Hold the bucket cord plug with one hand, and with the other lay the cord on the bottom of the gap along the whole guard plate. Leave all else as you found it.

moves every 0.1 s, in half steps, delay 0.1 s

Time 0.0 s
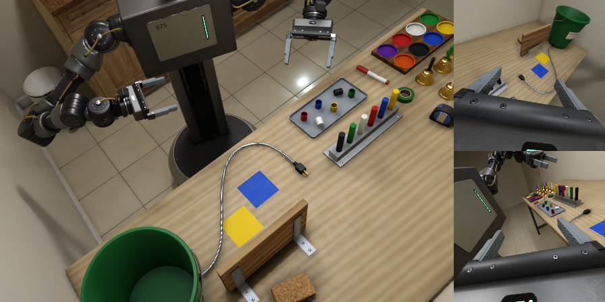C556 R420723451590517540538511408110e302739439 L526707450479550416403501526110e572666563

hold
B502500505
B507500518
L502500501 B515500536
B521501552
B526501563
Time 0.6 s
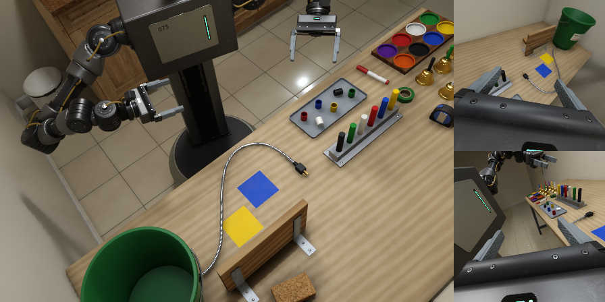C556 R427723448587517545544510411110e307739430 L532706455484550415402502519110e571667568

R504500499 L504502499 B528502569
B527502567
R501500502 B524501560
B520501547
B513501532
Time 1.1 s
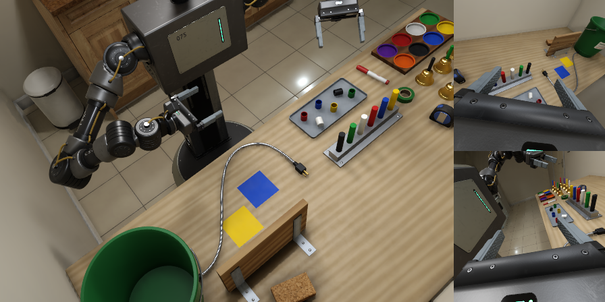C556 R454723440574517564564511424110e341739395 L555707470504550413400501496110e566667590

R496500499 B506500514
R494498500 L494498500
hold
L498498499
hold
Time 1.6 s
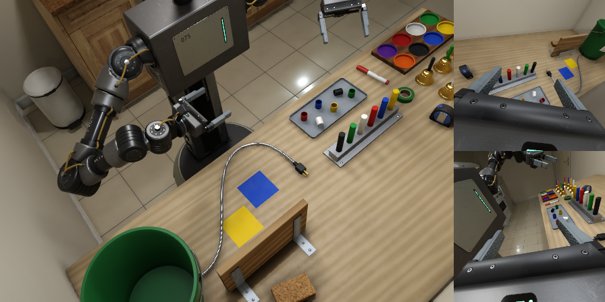C556 R457723439572517567567510426110e350739387 L557706473508550414400501492110e564667595

hold
L500500500
hold
hold
hold
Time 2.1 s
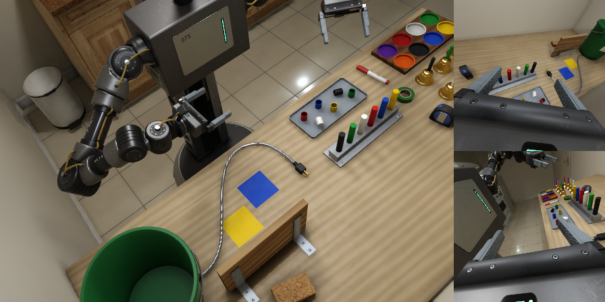C556 R458723439572517567567510426110e350739387 L558706473508550414400501492110e564666594

hold
R506518470504508507496 L498516501498504506497
R510538440507518514493 L493534502499506512494
R516554417509524519500 L493548504498508516500
R518558408511524521490 L495552505497510518500
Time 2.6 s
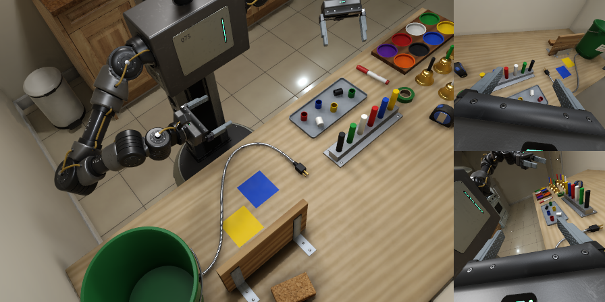C556 R459728431576520562560517422103e348739388 L557711473503550413400496495104e566672595

R517558405511524521500 L494552507497512518500
R516558409511526521497 L493550504497512518495e527664493
R516558409511526521500 L489550503497512518500e524690473
R517562403510528523496 L491556504497510518497e505670474
R517560403510530523500 L491558504499510518500e489620487
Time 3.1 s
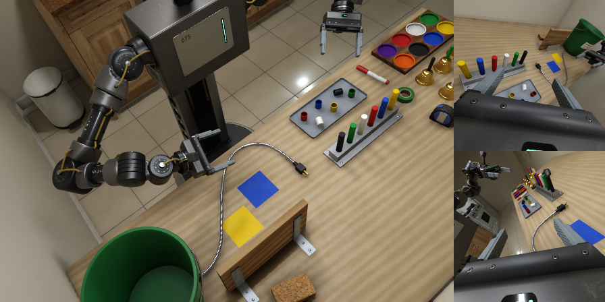C556 R463743406583530547536535414092e346739390 L555724475485546412402480506096e572708594

R511558410510530523497 L489556501500508516500
R507552417510532523500 L486554498500508516500
R507544425508534523496 L485550494500506515495
R505534441506534522500 L485548488503502513500
R501526457505534520496 L482544481504498509497
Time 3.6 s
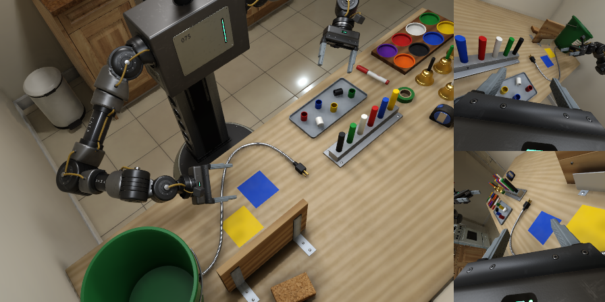C556 R466757384586544526503548412085e349740388 L552738474473542414407466512091e569731592

R498516468503534519500 L480538474505496505500
R495512474501536519497 L478536467508494502497
R494508478499536518500 L475534460508490500500
R492508477497534518496 L474530456509488498500
R491508479497534518500 L471528453511486497500
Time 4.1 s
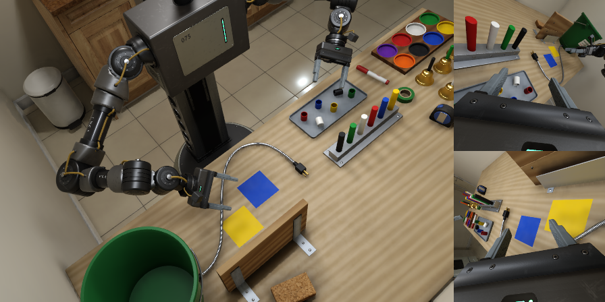C556 R465761377582558501468547418074e350738387 L546748465476546415408462505085e570739583

R491508481497536518497 L470524451512484495495
R491508481497536518500 L470522449512484495500
R489506480497536518497e542476476 L469522444514484493500e527496375
R488504482495536517500e545458471 L470520442514482493500e530468365
R488504482495536517496e550442466 L468518442515480491495e527446350
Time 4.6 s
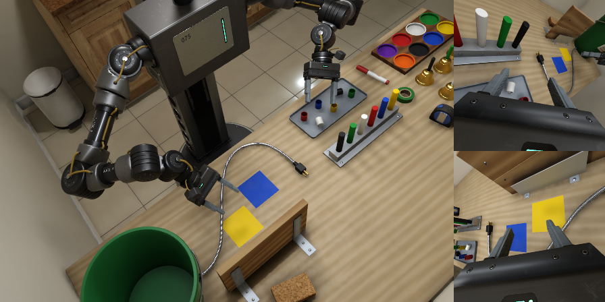C556 R462763372568569475437537432068e357734382 L538755452490556418407466488080e576744556

R488504484495534517500e556440467 L469516446515482491500e516432345
R487504486496532515500e562438469 L471514447513482491500e509406349
R489504487496530515497e565420472 L471512447513482491497e499370347
R489502489498530516500e569392473 L470512449515482491500e483342346
R487502488498532516496e580370480 L471512447517482490497e455336343
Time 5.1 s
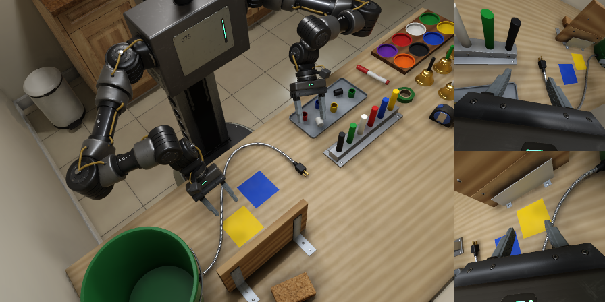C556 R460764368547576455416525452061e371718375 L530758437508565424408476470072e580724518

R483502487495534517500e593364492 L471514445517480490500e425348348
R483502487495534517496e604372505 L471514445517478490497e397372357
R483502487497534518500e607388516 L469512444518478488500e388398377
R482502489497534518496e599412524 L471510447517478490497e388422398
R484502492498530516500e588436526 L472508451515482491500e400440426
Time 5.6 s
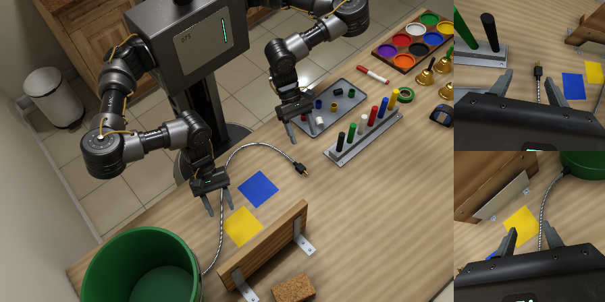C556 R456765364521579442403511479049e394687373 L522762422527573437414490451063e560689481

R487500493496528514496e578450527 L472508455512484493497e407454438
R491500496499524512500e564462525 L476508465510486494500e421466454
R493500496499518510500e552468524 L481506472507488496500e435474466
R494502498500510506500 L490504483e460486481
R498500499499504502500
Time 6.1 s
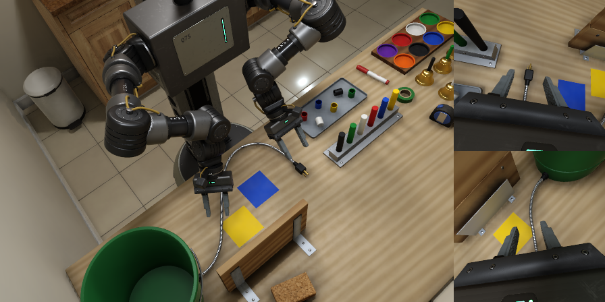C556 R453765362501579438400500500045e412674380 L517764412539576449421500439060e537678466

hold
hold
R499512496500500500496e507498504 L503524495500500500495e487498494
R499526489500502500493e513498506 L507550487501498498490e475506485
R498536483e517502505 L511564482e480528482
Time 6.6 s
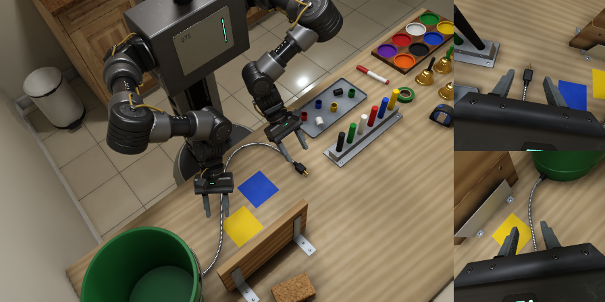C556 R453766362500579438400500501041e414673381 L517767411539577449421500439060e535677464

R501538482502500501496e515506504 L511568480500498500483
R502538484e511514499 L510554484
R501538488500500500496 L506536491500498500478
R500536494 L503516497
R499536498500500500496 L498506499500500500471
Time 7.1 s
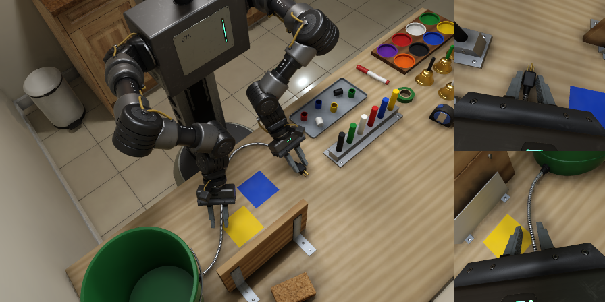C556 R453776358499579438400500502030e418676381 L520781407541576450422501437025e532686461

R498532499
R499526502
R501516502
hold
hold
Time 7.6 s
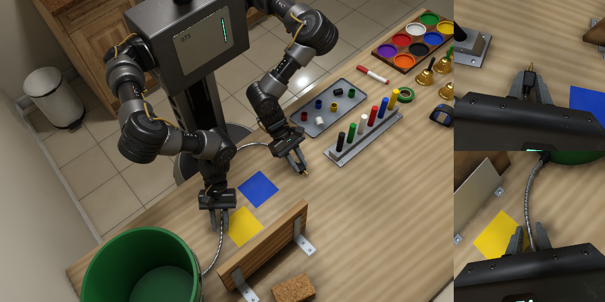C556 R453783358499579439400500502026e419682380 L519781407541576450422501438024e532686461

R500498500500500500474
hold
hold
hold
hold
hold
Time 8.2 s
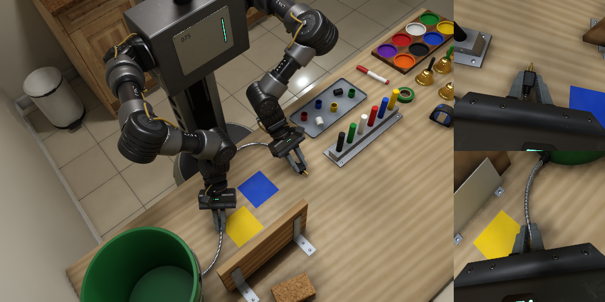C556 R453783358499579439400500502009e419682380 L519781407541576450422501438024e532686461

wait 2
R502484486502504494500 L506474491498500499500
R503466472503510490500 L515442483495500497500
R504450462504514486500 L521414475491500496500
R505444458502514484500 L524402473489500493500
R506444454500512484500e443486489 L526396472489500493500e504432526
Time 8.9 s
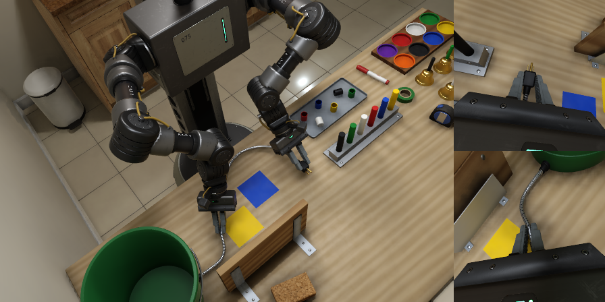C556 R453777353500580440400505507009e414678379 L522771404542574447422500438024e533680463

R508448453500510485500e449492491 L526398472492500492500e501434527
R509454451499508489500 L527398470490502491500e501438527
R511460451496504491500 L527400470489500493500e503444528
R513466452493500494500 L526400472489500493500e501446529
R514466448491498496500 L526396472490500491500
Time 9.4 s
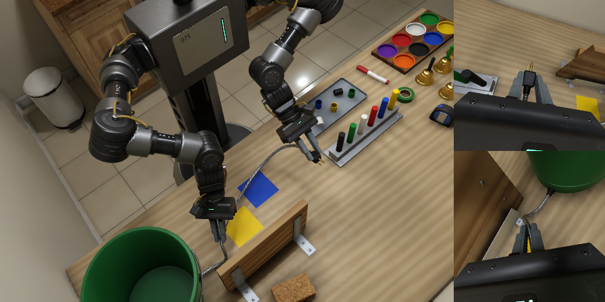C556 R456764342505580440402517515009e403674377 L529744397547566441422500438024e534663470

R512468447489498495500e486506496 L524398473488502491500
R513474450489496495500e484518492 L524400473490502491500
R515482458491496496500 L523410475491500494500
R517488465493496494500 L521420477491500494500
R522500481497498487500 L517434482491500494500
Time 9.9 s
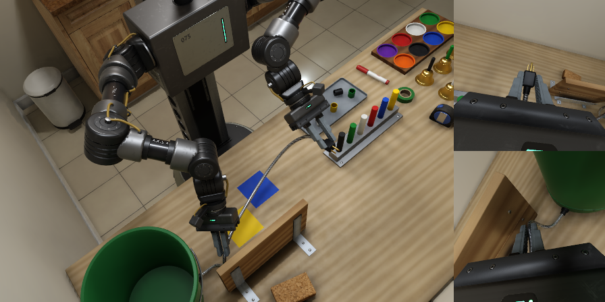C556 R459757329509575434403522511009e400676376 L535719390551557435421500438024e534652477

R524510496503500482500 L512448487
R524520511511500476500 L508460492497500497500
R526526519516500471500 L506468493497500497500
R523526521516500469500 L505476495
R522524520516502471500 L503480495498502499500
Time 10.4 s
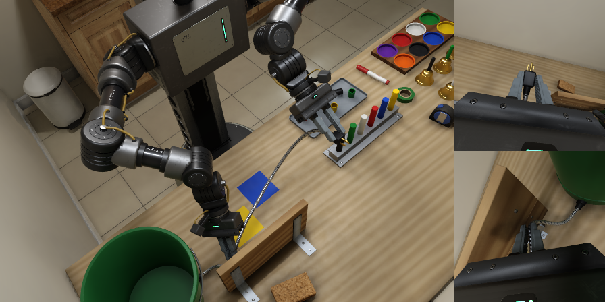C556 R465760328522576438408537513009e395681375 L538706386553552432421500438024e533647480

R513516514511500482500 L503488497
L502496501498500499500
hold
R500500500500500500500
hold
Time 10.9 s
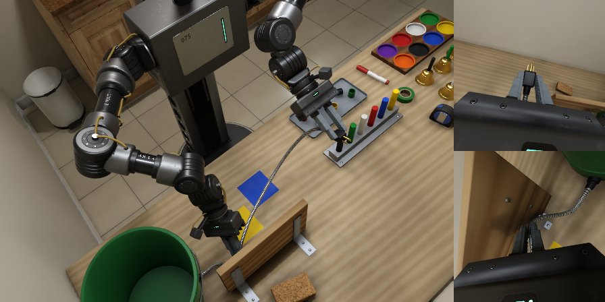C556 R468764331532577444414548516009e389685374 L539703385553550431421499439024e533647480

hold
hold
R495500495495494511500
R488500491490486522500
R483498487488482528500 L502500501502500501500
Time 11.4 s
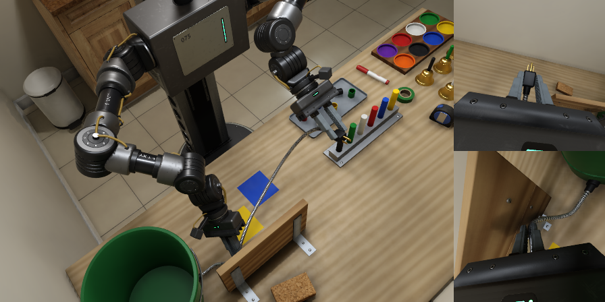C556 R467764330530577443411544513009e390684374 L539703385553550431421499439024e533647480

R483500487488482530500
R481500485487480532500
R482498483487480532500
R481498485487480532500e516498502
R485500488488480530500e512502501 L498498499
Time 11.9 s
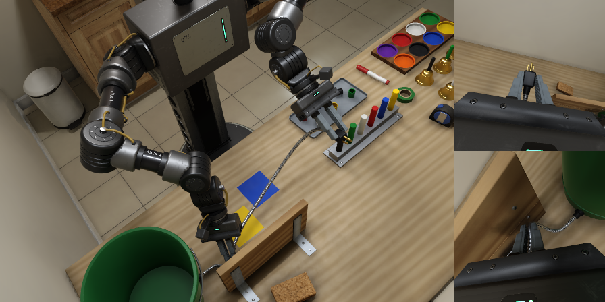C556 R463763327519577439402519493009e395681375 L539704385553551432421500439024e533647480

R486502490491482527500
R490502491494484521500
R495506497498486514500
R498510499500488508500
R503514503503490505500
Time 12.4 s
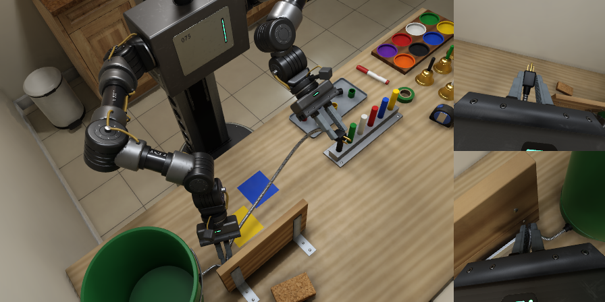C556 R461764325514577437403499478009e397681375 L539703385553551432421500439024e533647480

R507514506504492501500 L500500500
R513510507505496495500
R514506510506502491500
R517502513507508487500
R517500515508512486500
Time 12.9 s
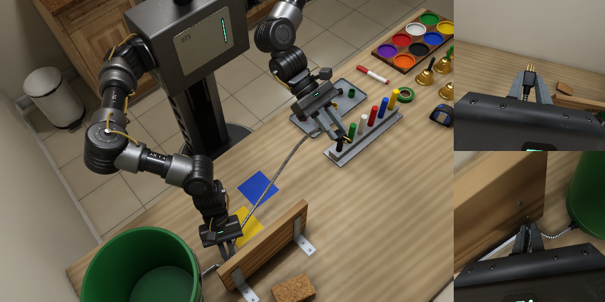C556 R463766327518579441403503475009e397682374 L539703385553551432421500439024e533647480

R517498515508512486500
R513498512506510487500
R508498508504506491500
hold
hold
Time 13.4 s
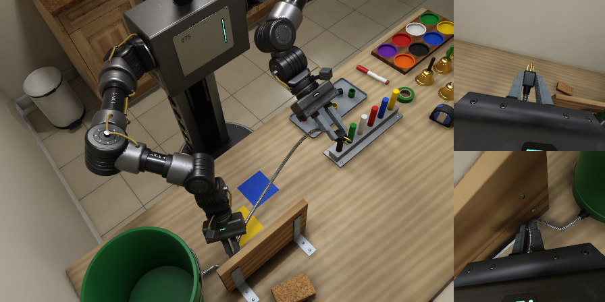C556 R466766330521580444402514484009e397684374 L539704385553551432421500439024e533647480

hold
hold
hold
hold
R501498504
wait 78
R499498502500500500510
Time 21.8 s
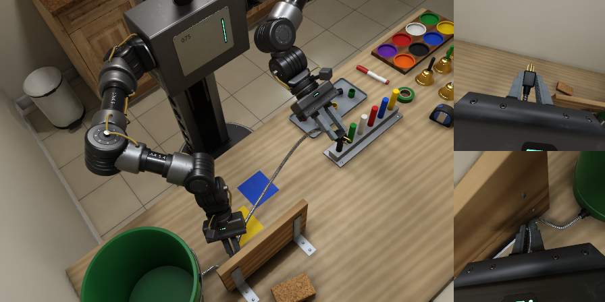C556 R466766330521580444402514483009e397684374 L539704385553551432421500439024e533647480

R499498502500500500508
hold
hold
R498492506501504496510
R499472520505514489500
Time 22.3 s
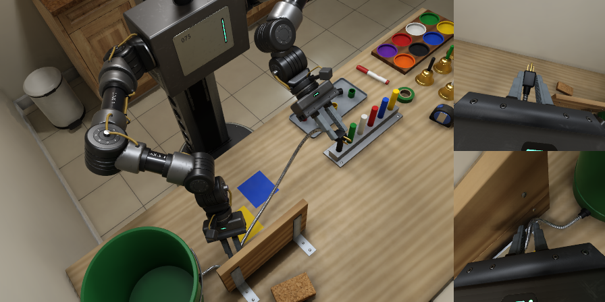C556 R467766330521580444402515484017e397684374 L539703385553551432421500439024e533647480

R500456537509524482519
R509448552511528482500
R523454560510530486500e538462514 L503502505
R546464570510532494500e583458524 L512512509
R566474578512532501504e620450540 L521522516
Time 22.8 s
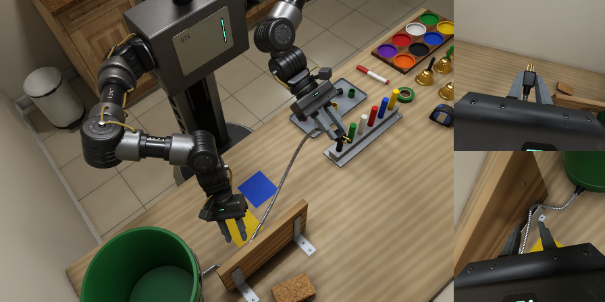C556 R469756341520581445404528507036e397678376 L539704385553551432421500439024e533647480

R577482583513530507500e638450555 L526528519
R580488581510530509500e641456568 L527532524
R580492579510528509500e638466580 L527534524498500499500
R575494576510526509505e628474588 L525534523
R569494568508522508500e608484584 L524530519
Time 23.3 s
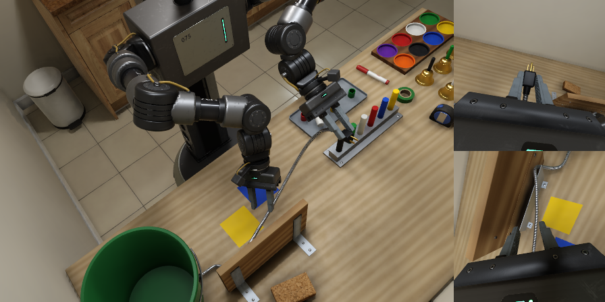C556 R489752362501587451408521534045e431666390 L546712391553550432421499438024e540650483

R554496554507516506500e580490571 L519522515
R528496526503508503500
hold
L496498499
hold
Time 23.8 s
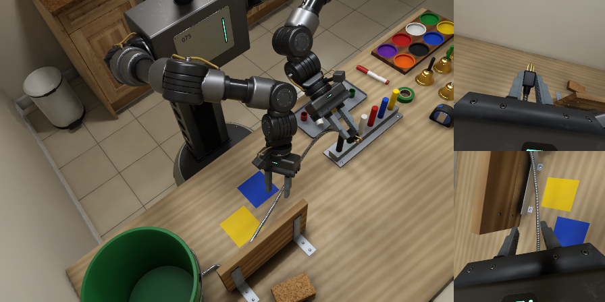C556 R498751371493589454412516544045e448664405 L549716393553550431421499439024e544652484

hold
hold
L503500503
R500500500
hold
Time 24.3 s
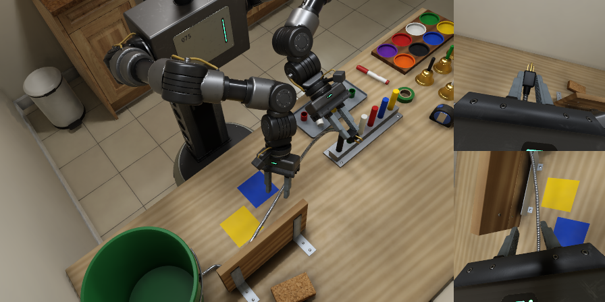C556 R498751371494589454411516544045e447664404 L549716393553550432421499438024e544652484

hold
hold
R499502502500502500495
R498518506502506501500 L499498502
R497538510502510501494
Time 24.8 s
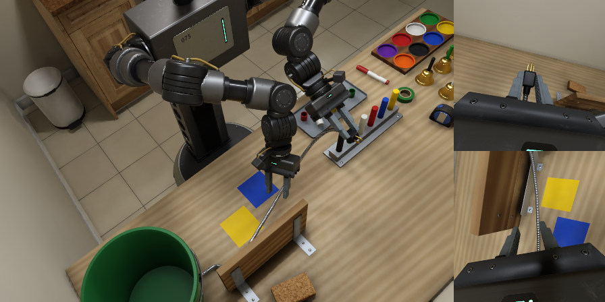C556 R498752371493589455412516545040e448664404 L549716393553550432421499438024e544652484

R499550512502514501500
R500554515503514503495
R499548510
R498540506500502500494
R499532502
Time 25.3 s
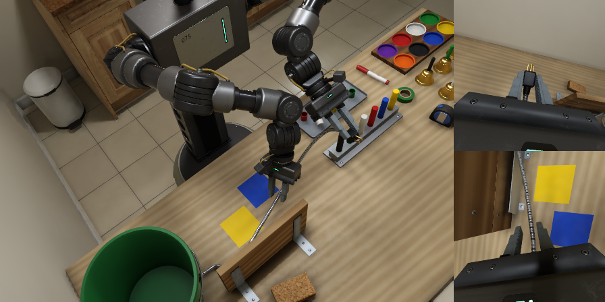C556 R498764373488590458416513553024e452673404 L549716393553550432421499438024e544652484

R500526500
R500516500
hold
hold
R499498502500500500476
hold
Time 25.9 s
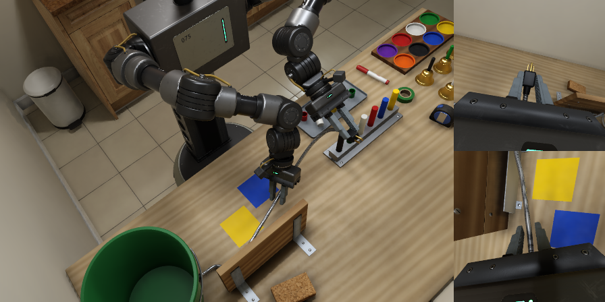C556 R498769373488590457416514553024e453677404 L549716393553550432421499438024e544652484

hold
hold
hold
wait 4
R498500499
hold
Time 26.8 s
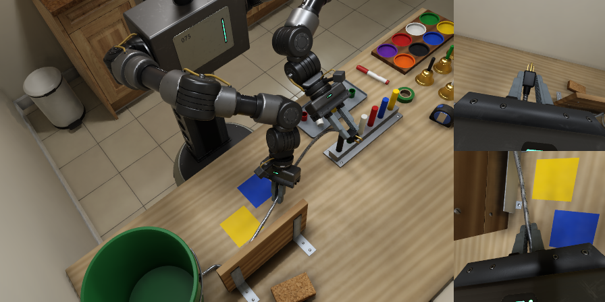C556 R498769374488590457416514553009e453677404 L549716393553550432421499438024e544652484

hold
R498498499
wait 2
R509486488496488493500 L511508490504500501500e501504498
R521470475493476488500 L522518481506502502500e505512495
R525460467490470483500 L528524474507502504500
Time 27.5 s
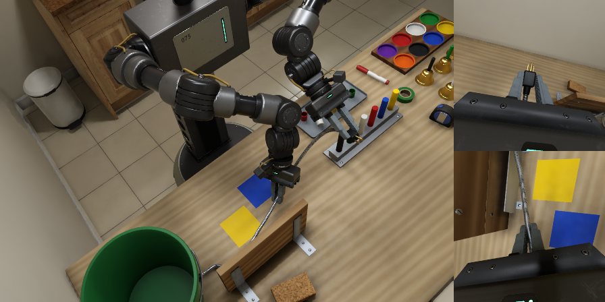C556 R498768373491589456415516550009e452676403 L550716393553551432421500438024e544652484

R527462468490468483500 L528526472507502506500
R526468472491472485500e460488471 L532536471507500506500
R525480478494480492500e475506477 L532546471507498506500
R523502485497488497500e493520486 L532564473509496506500
R518522494499494502500e510532494 L531580475509496506500
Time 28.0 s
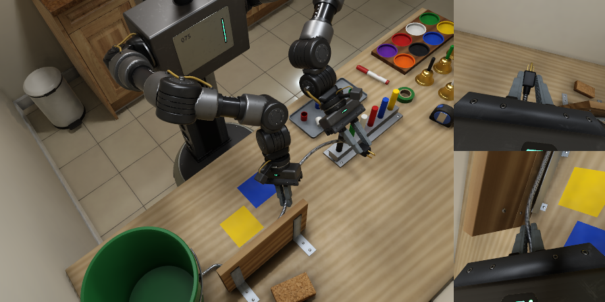C556 R505759365513586450408529527009e443671397 L558725385551557436421500438024e547660481

R514538502501496504500e519540499 L529596477509494506500
R513544507500498506500 L528604481509494506500
R512546509500498506500 L523602483509494506500
R510544509500498508500 L520598487508494508500
R509542506500498508500 L516596488508496508500
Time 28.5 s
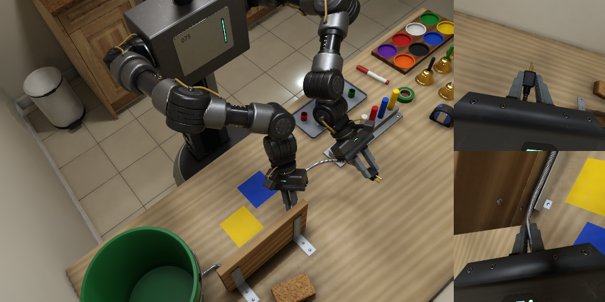C556 R509768365511586450406526524009e447680397 L565749379550565443424501434024e547676472

R507540506499500510500 L513592489508498508500
R507538506501498511500 L508588492510500509500
R507536506501498511500 L508582494510502509500e494570484
R505530505500498508500e519536513 L505570495508502508500e495560488
R503524505500498506500e514532508 L507556498507500506500
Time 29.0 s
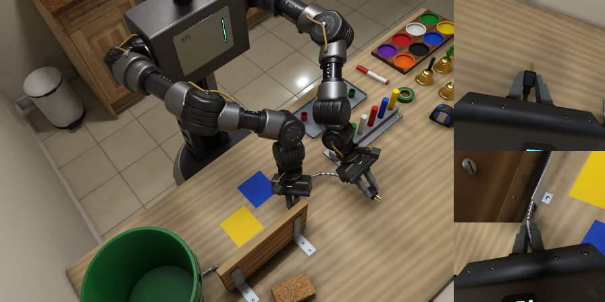C556 R510779366503587451404517523009e455689402 L569773376545574450425501433024e545695467

R501512502e506520502 L502530499503500503500
hold
R501498502500500500500
L499502502
hold
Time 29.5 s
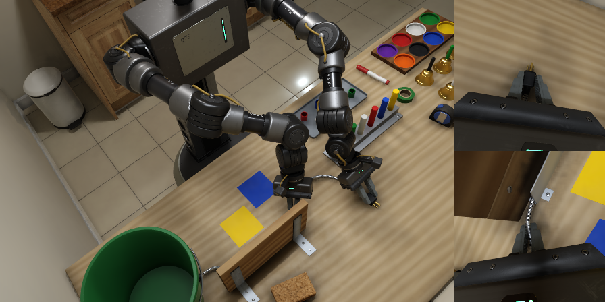C556 R511782366501587451403514522009e457694403 L569780376543577452425501434024e543701465

R501500502500500500511
hold
hold
hold
R498494499500500500508
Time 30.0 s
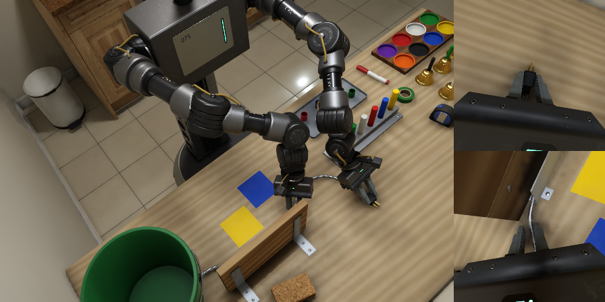C556 R511783367501587451403513522020e457694403 L569780376543576452425500434024e543701465

R487466503501504498500
R476436506499510496509
R465418505500514494500
R460422504502518494516e463432484
R451438497504524493500e464436486
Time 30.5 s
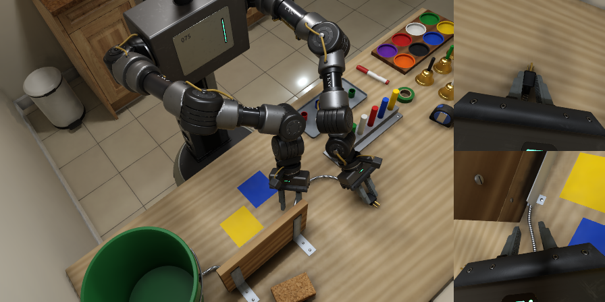C556 R507772368500587450405516528037e452686400 L569780376543576452425500434024e543701465

R444458491507530496516e467444491
R445476490509534496500e473458493
R447482488511536497514e475468491
R449488489512536495500e473478487
R448490484514536495516e469484484
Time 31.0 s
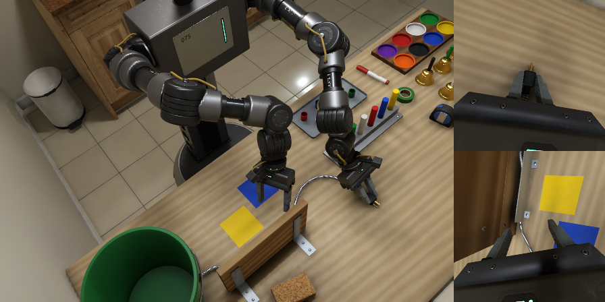C556 R493761366493590456417518552081e444673397 L569780376543576452425500434024e543701465

R445496481514534495500e464490478
R442496476513532497515e458496472
R441498472509526496500
R441502466507518496500
R440508453505508497500
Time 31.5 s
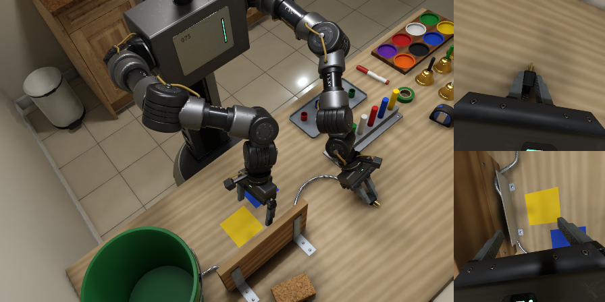C556 R479760361486594469436515576110e434670391 L569780376543576452425500434024e543701465

R441514441505502497500
R443518433503498497500
R446522432503498497500
R454522440503498497500
R465518451e473512487
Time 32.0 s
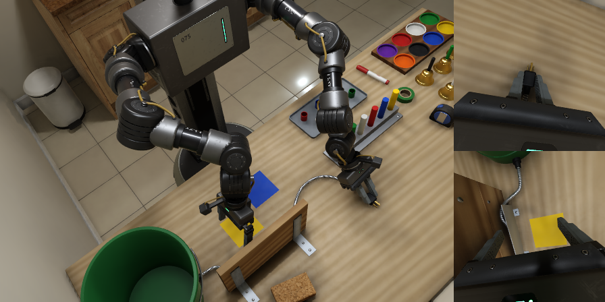C556 R464763346488596474439514578110e419673382 L569780376543576452425500434024e543701465

R481508472e485504494
R494502490e494496500
hold
R502500501
R501502498
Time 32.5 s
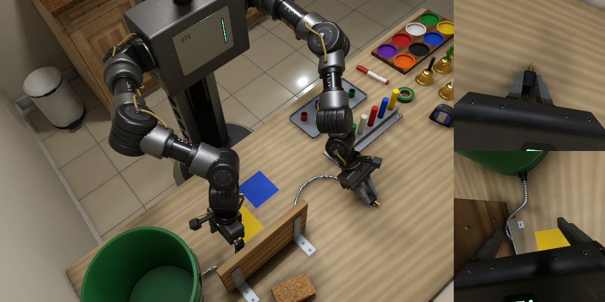C556 R459766340489596474439514578110e416675381 L569780376543576452425500434024e543701465

R501516496502500499500
R501530496504500499500
R499538496504502499500e503536490
R499540496506502502500e503544490
R499542498506500502500
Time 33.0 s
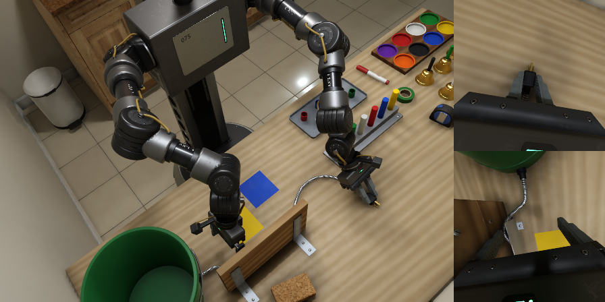C556 R459771339489597477439512578110e416679380 L569780376543576452425500434024e543701465

R500542500507500504500
R499538502507500504500
R499532502507500504500
R499522502
R505512505
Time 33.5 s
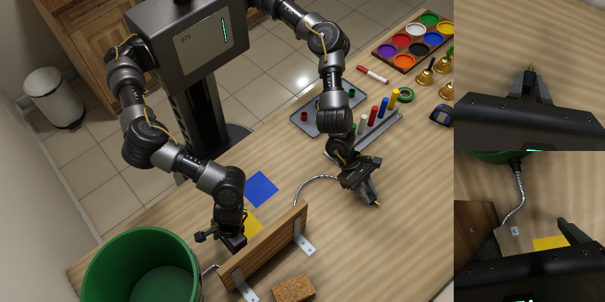C556 R459780339487598482439506579110e420688379 L569780376543576452425500434024e543701465

R519504515502500501500
R532500527
R543498534
R547496535502498499500
R550498538
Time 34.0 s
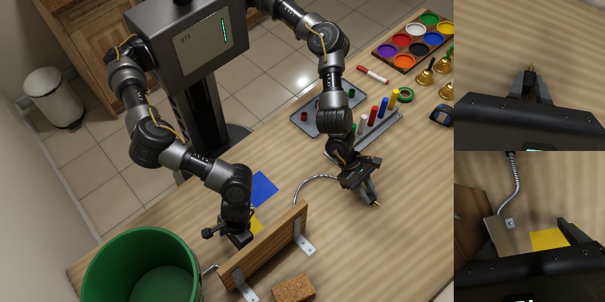C556 R464782343487598483439505579110e424689380 L569780376543576452425501434024e543701465

R551498541502500499500
R553500543502500499500
R551498541503500497500
R545500535
R535500526e526494517
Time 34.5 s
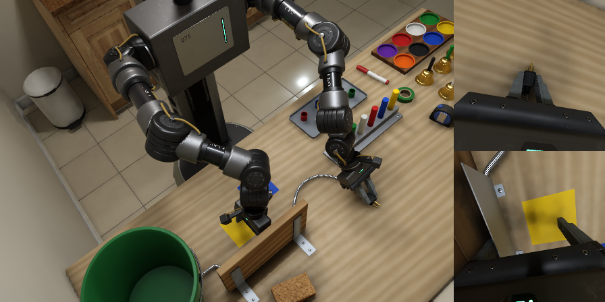C556 R478781354488598485439505579110e433690385 L569780376543576452425500434024e543701465

R521500516e516496510
Re505498503
R500500500
hold
hold
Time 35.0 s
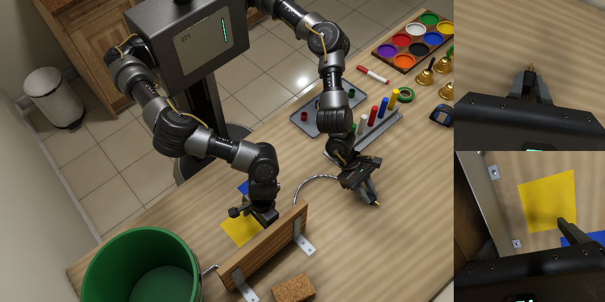C556 R482781357489598486439505579110e437689387 L569780376543576452425500434024e543701465

hold
L500500500
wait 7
R502492501
R502484501501500498500 L500500500500500500510
R503476503
R503472503499500498500 L500498500500500500524
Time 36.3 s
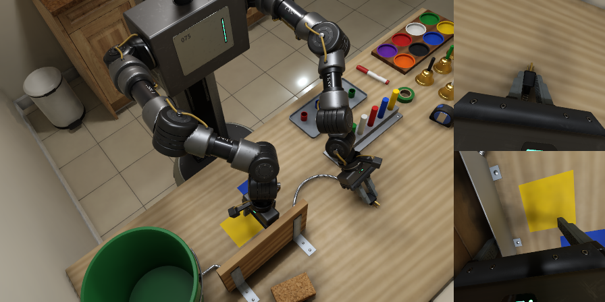C556 R482779357489598486439505579110e437688387 L569780376543577452425501434024e543701465

R507462504497500497500 L499492502
R507452504494500498500 L497480505500500500510
R506440510488498499500 L490456514
R504432516482494497500e485438509 L480434522499500502500
R498436524477486502500e491430518 L470422527
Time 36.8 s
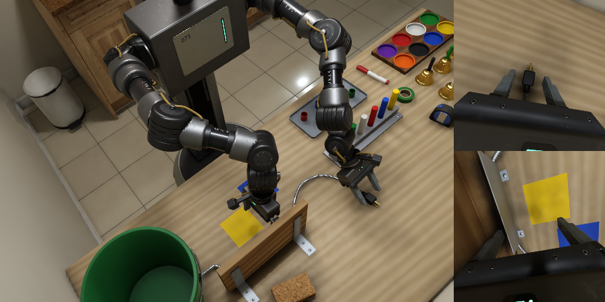C556 R484769358491598481438510578110e435681387 L568777377543577452425501434056e545697466

R494442530473478507500e506426533 L461422531499502502504
R493452533474474514500e515436537 L459428530500504500500
R492456531475474516500 L459434529500506500500
R492462529475474516500e519454538 L460440527
R493464527477474515500e523450547 L460442525502504501505
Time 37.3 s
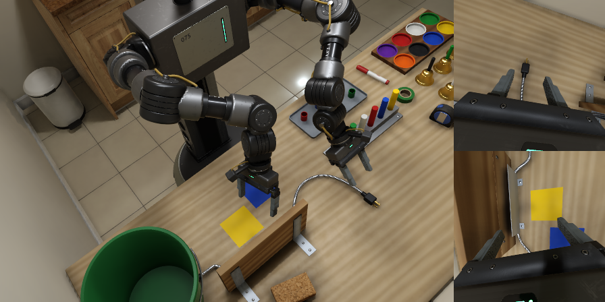C556 R483754366491590458424521562110e436664395 L559757385541576450423500436060e549681473

R493466525479474515500e523454547 L463446521502504501500
R494470523482478514500e519466538 L470454519500504500500
R496482514490488508500 L482474512
hold
R501502498500500500500
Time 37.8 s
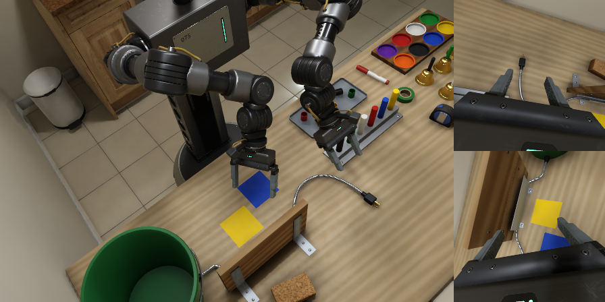C556 R481747372491581442411520542110e440655404 L551745390540576449421500438065e549671476

R501502498
hold
hold
R499498502 L498498501
R499498502 L496498499
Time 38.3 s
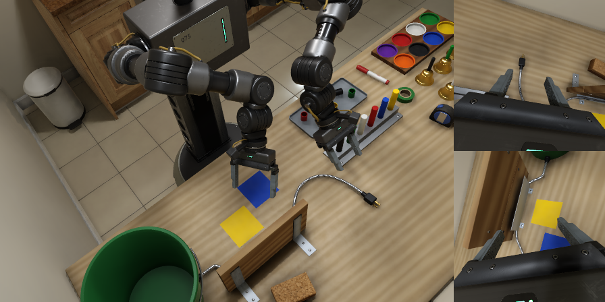C556 R481747371491581442411520542110e440655404 L551745390540577449422500438065e549671476

hold
hold
hold
hold
hold
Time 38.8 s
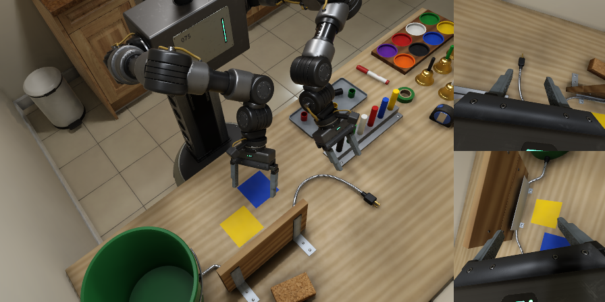C556 R481747372491581442411520542110e440654404 L550745390540577449422500438065e549671476

hold
R500500500
hold
hold
hold
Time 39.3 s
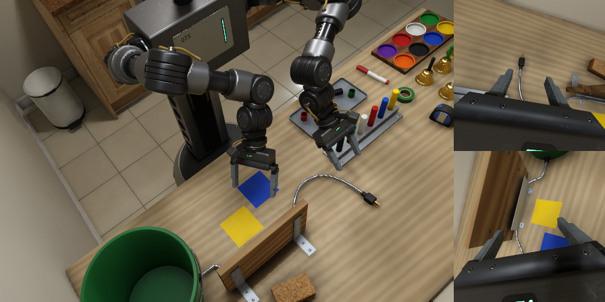C556 R481747372491581442411520542110e440654404 L550745390540577449422500438065e549671476

done
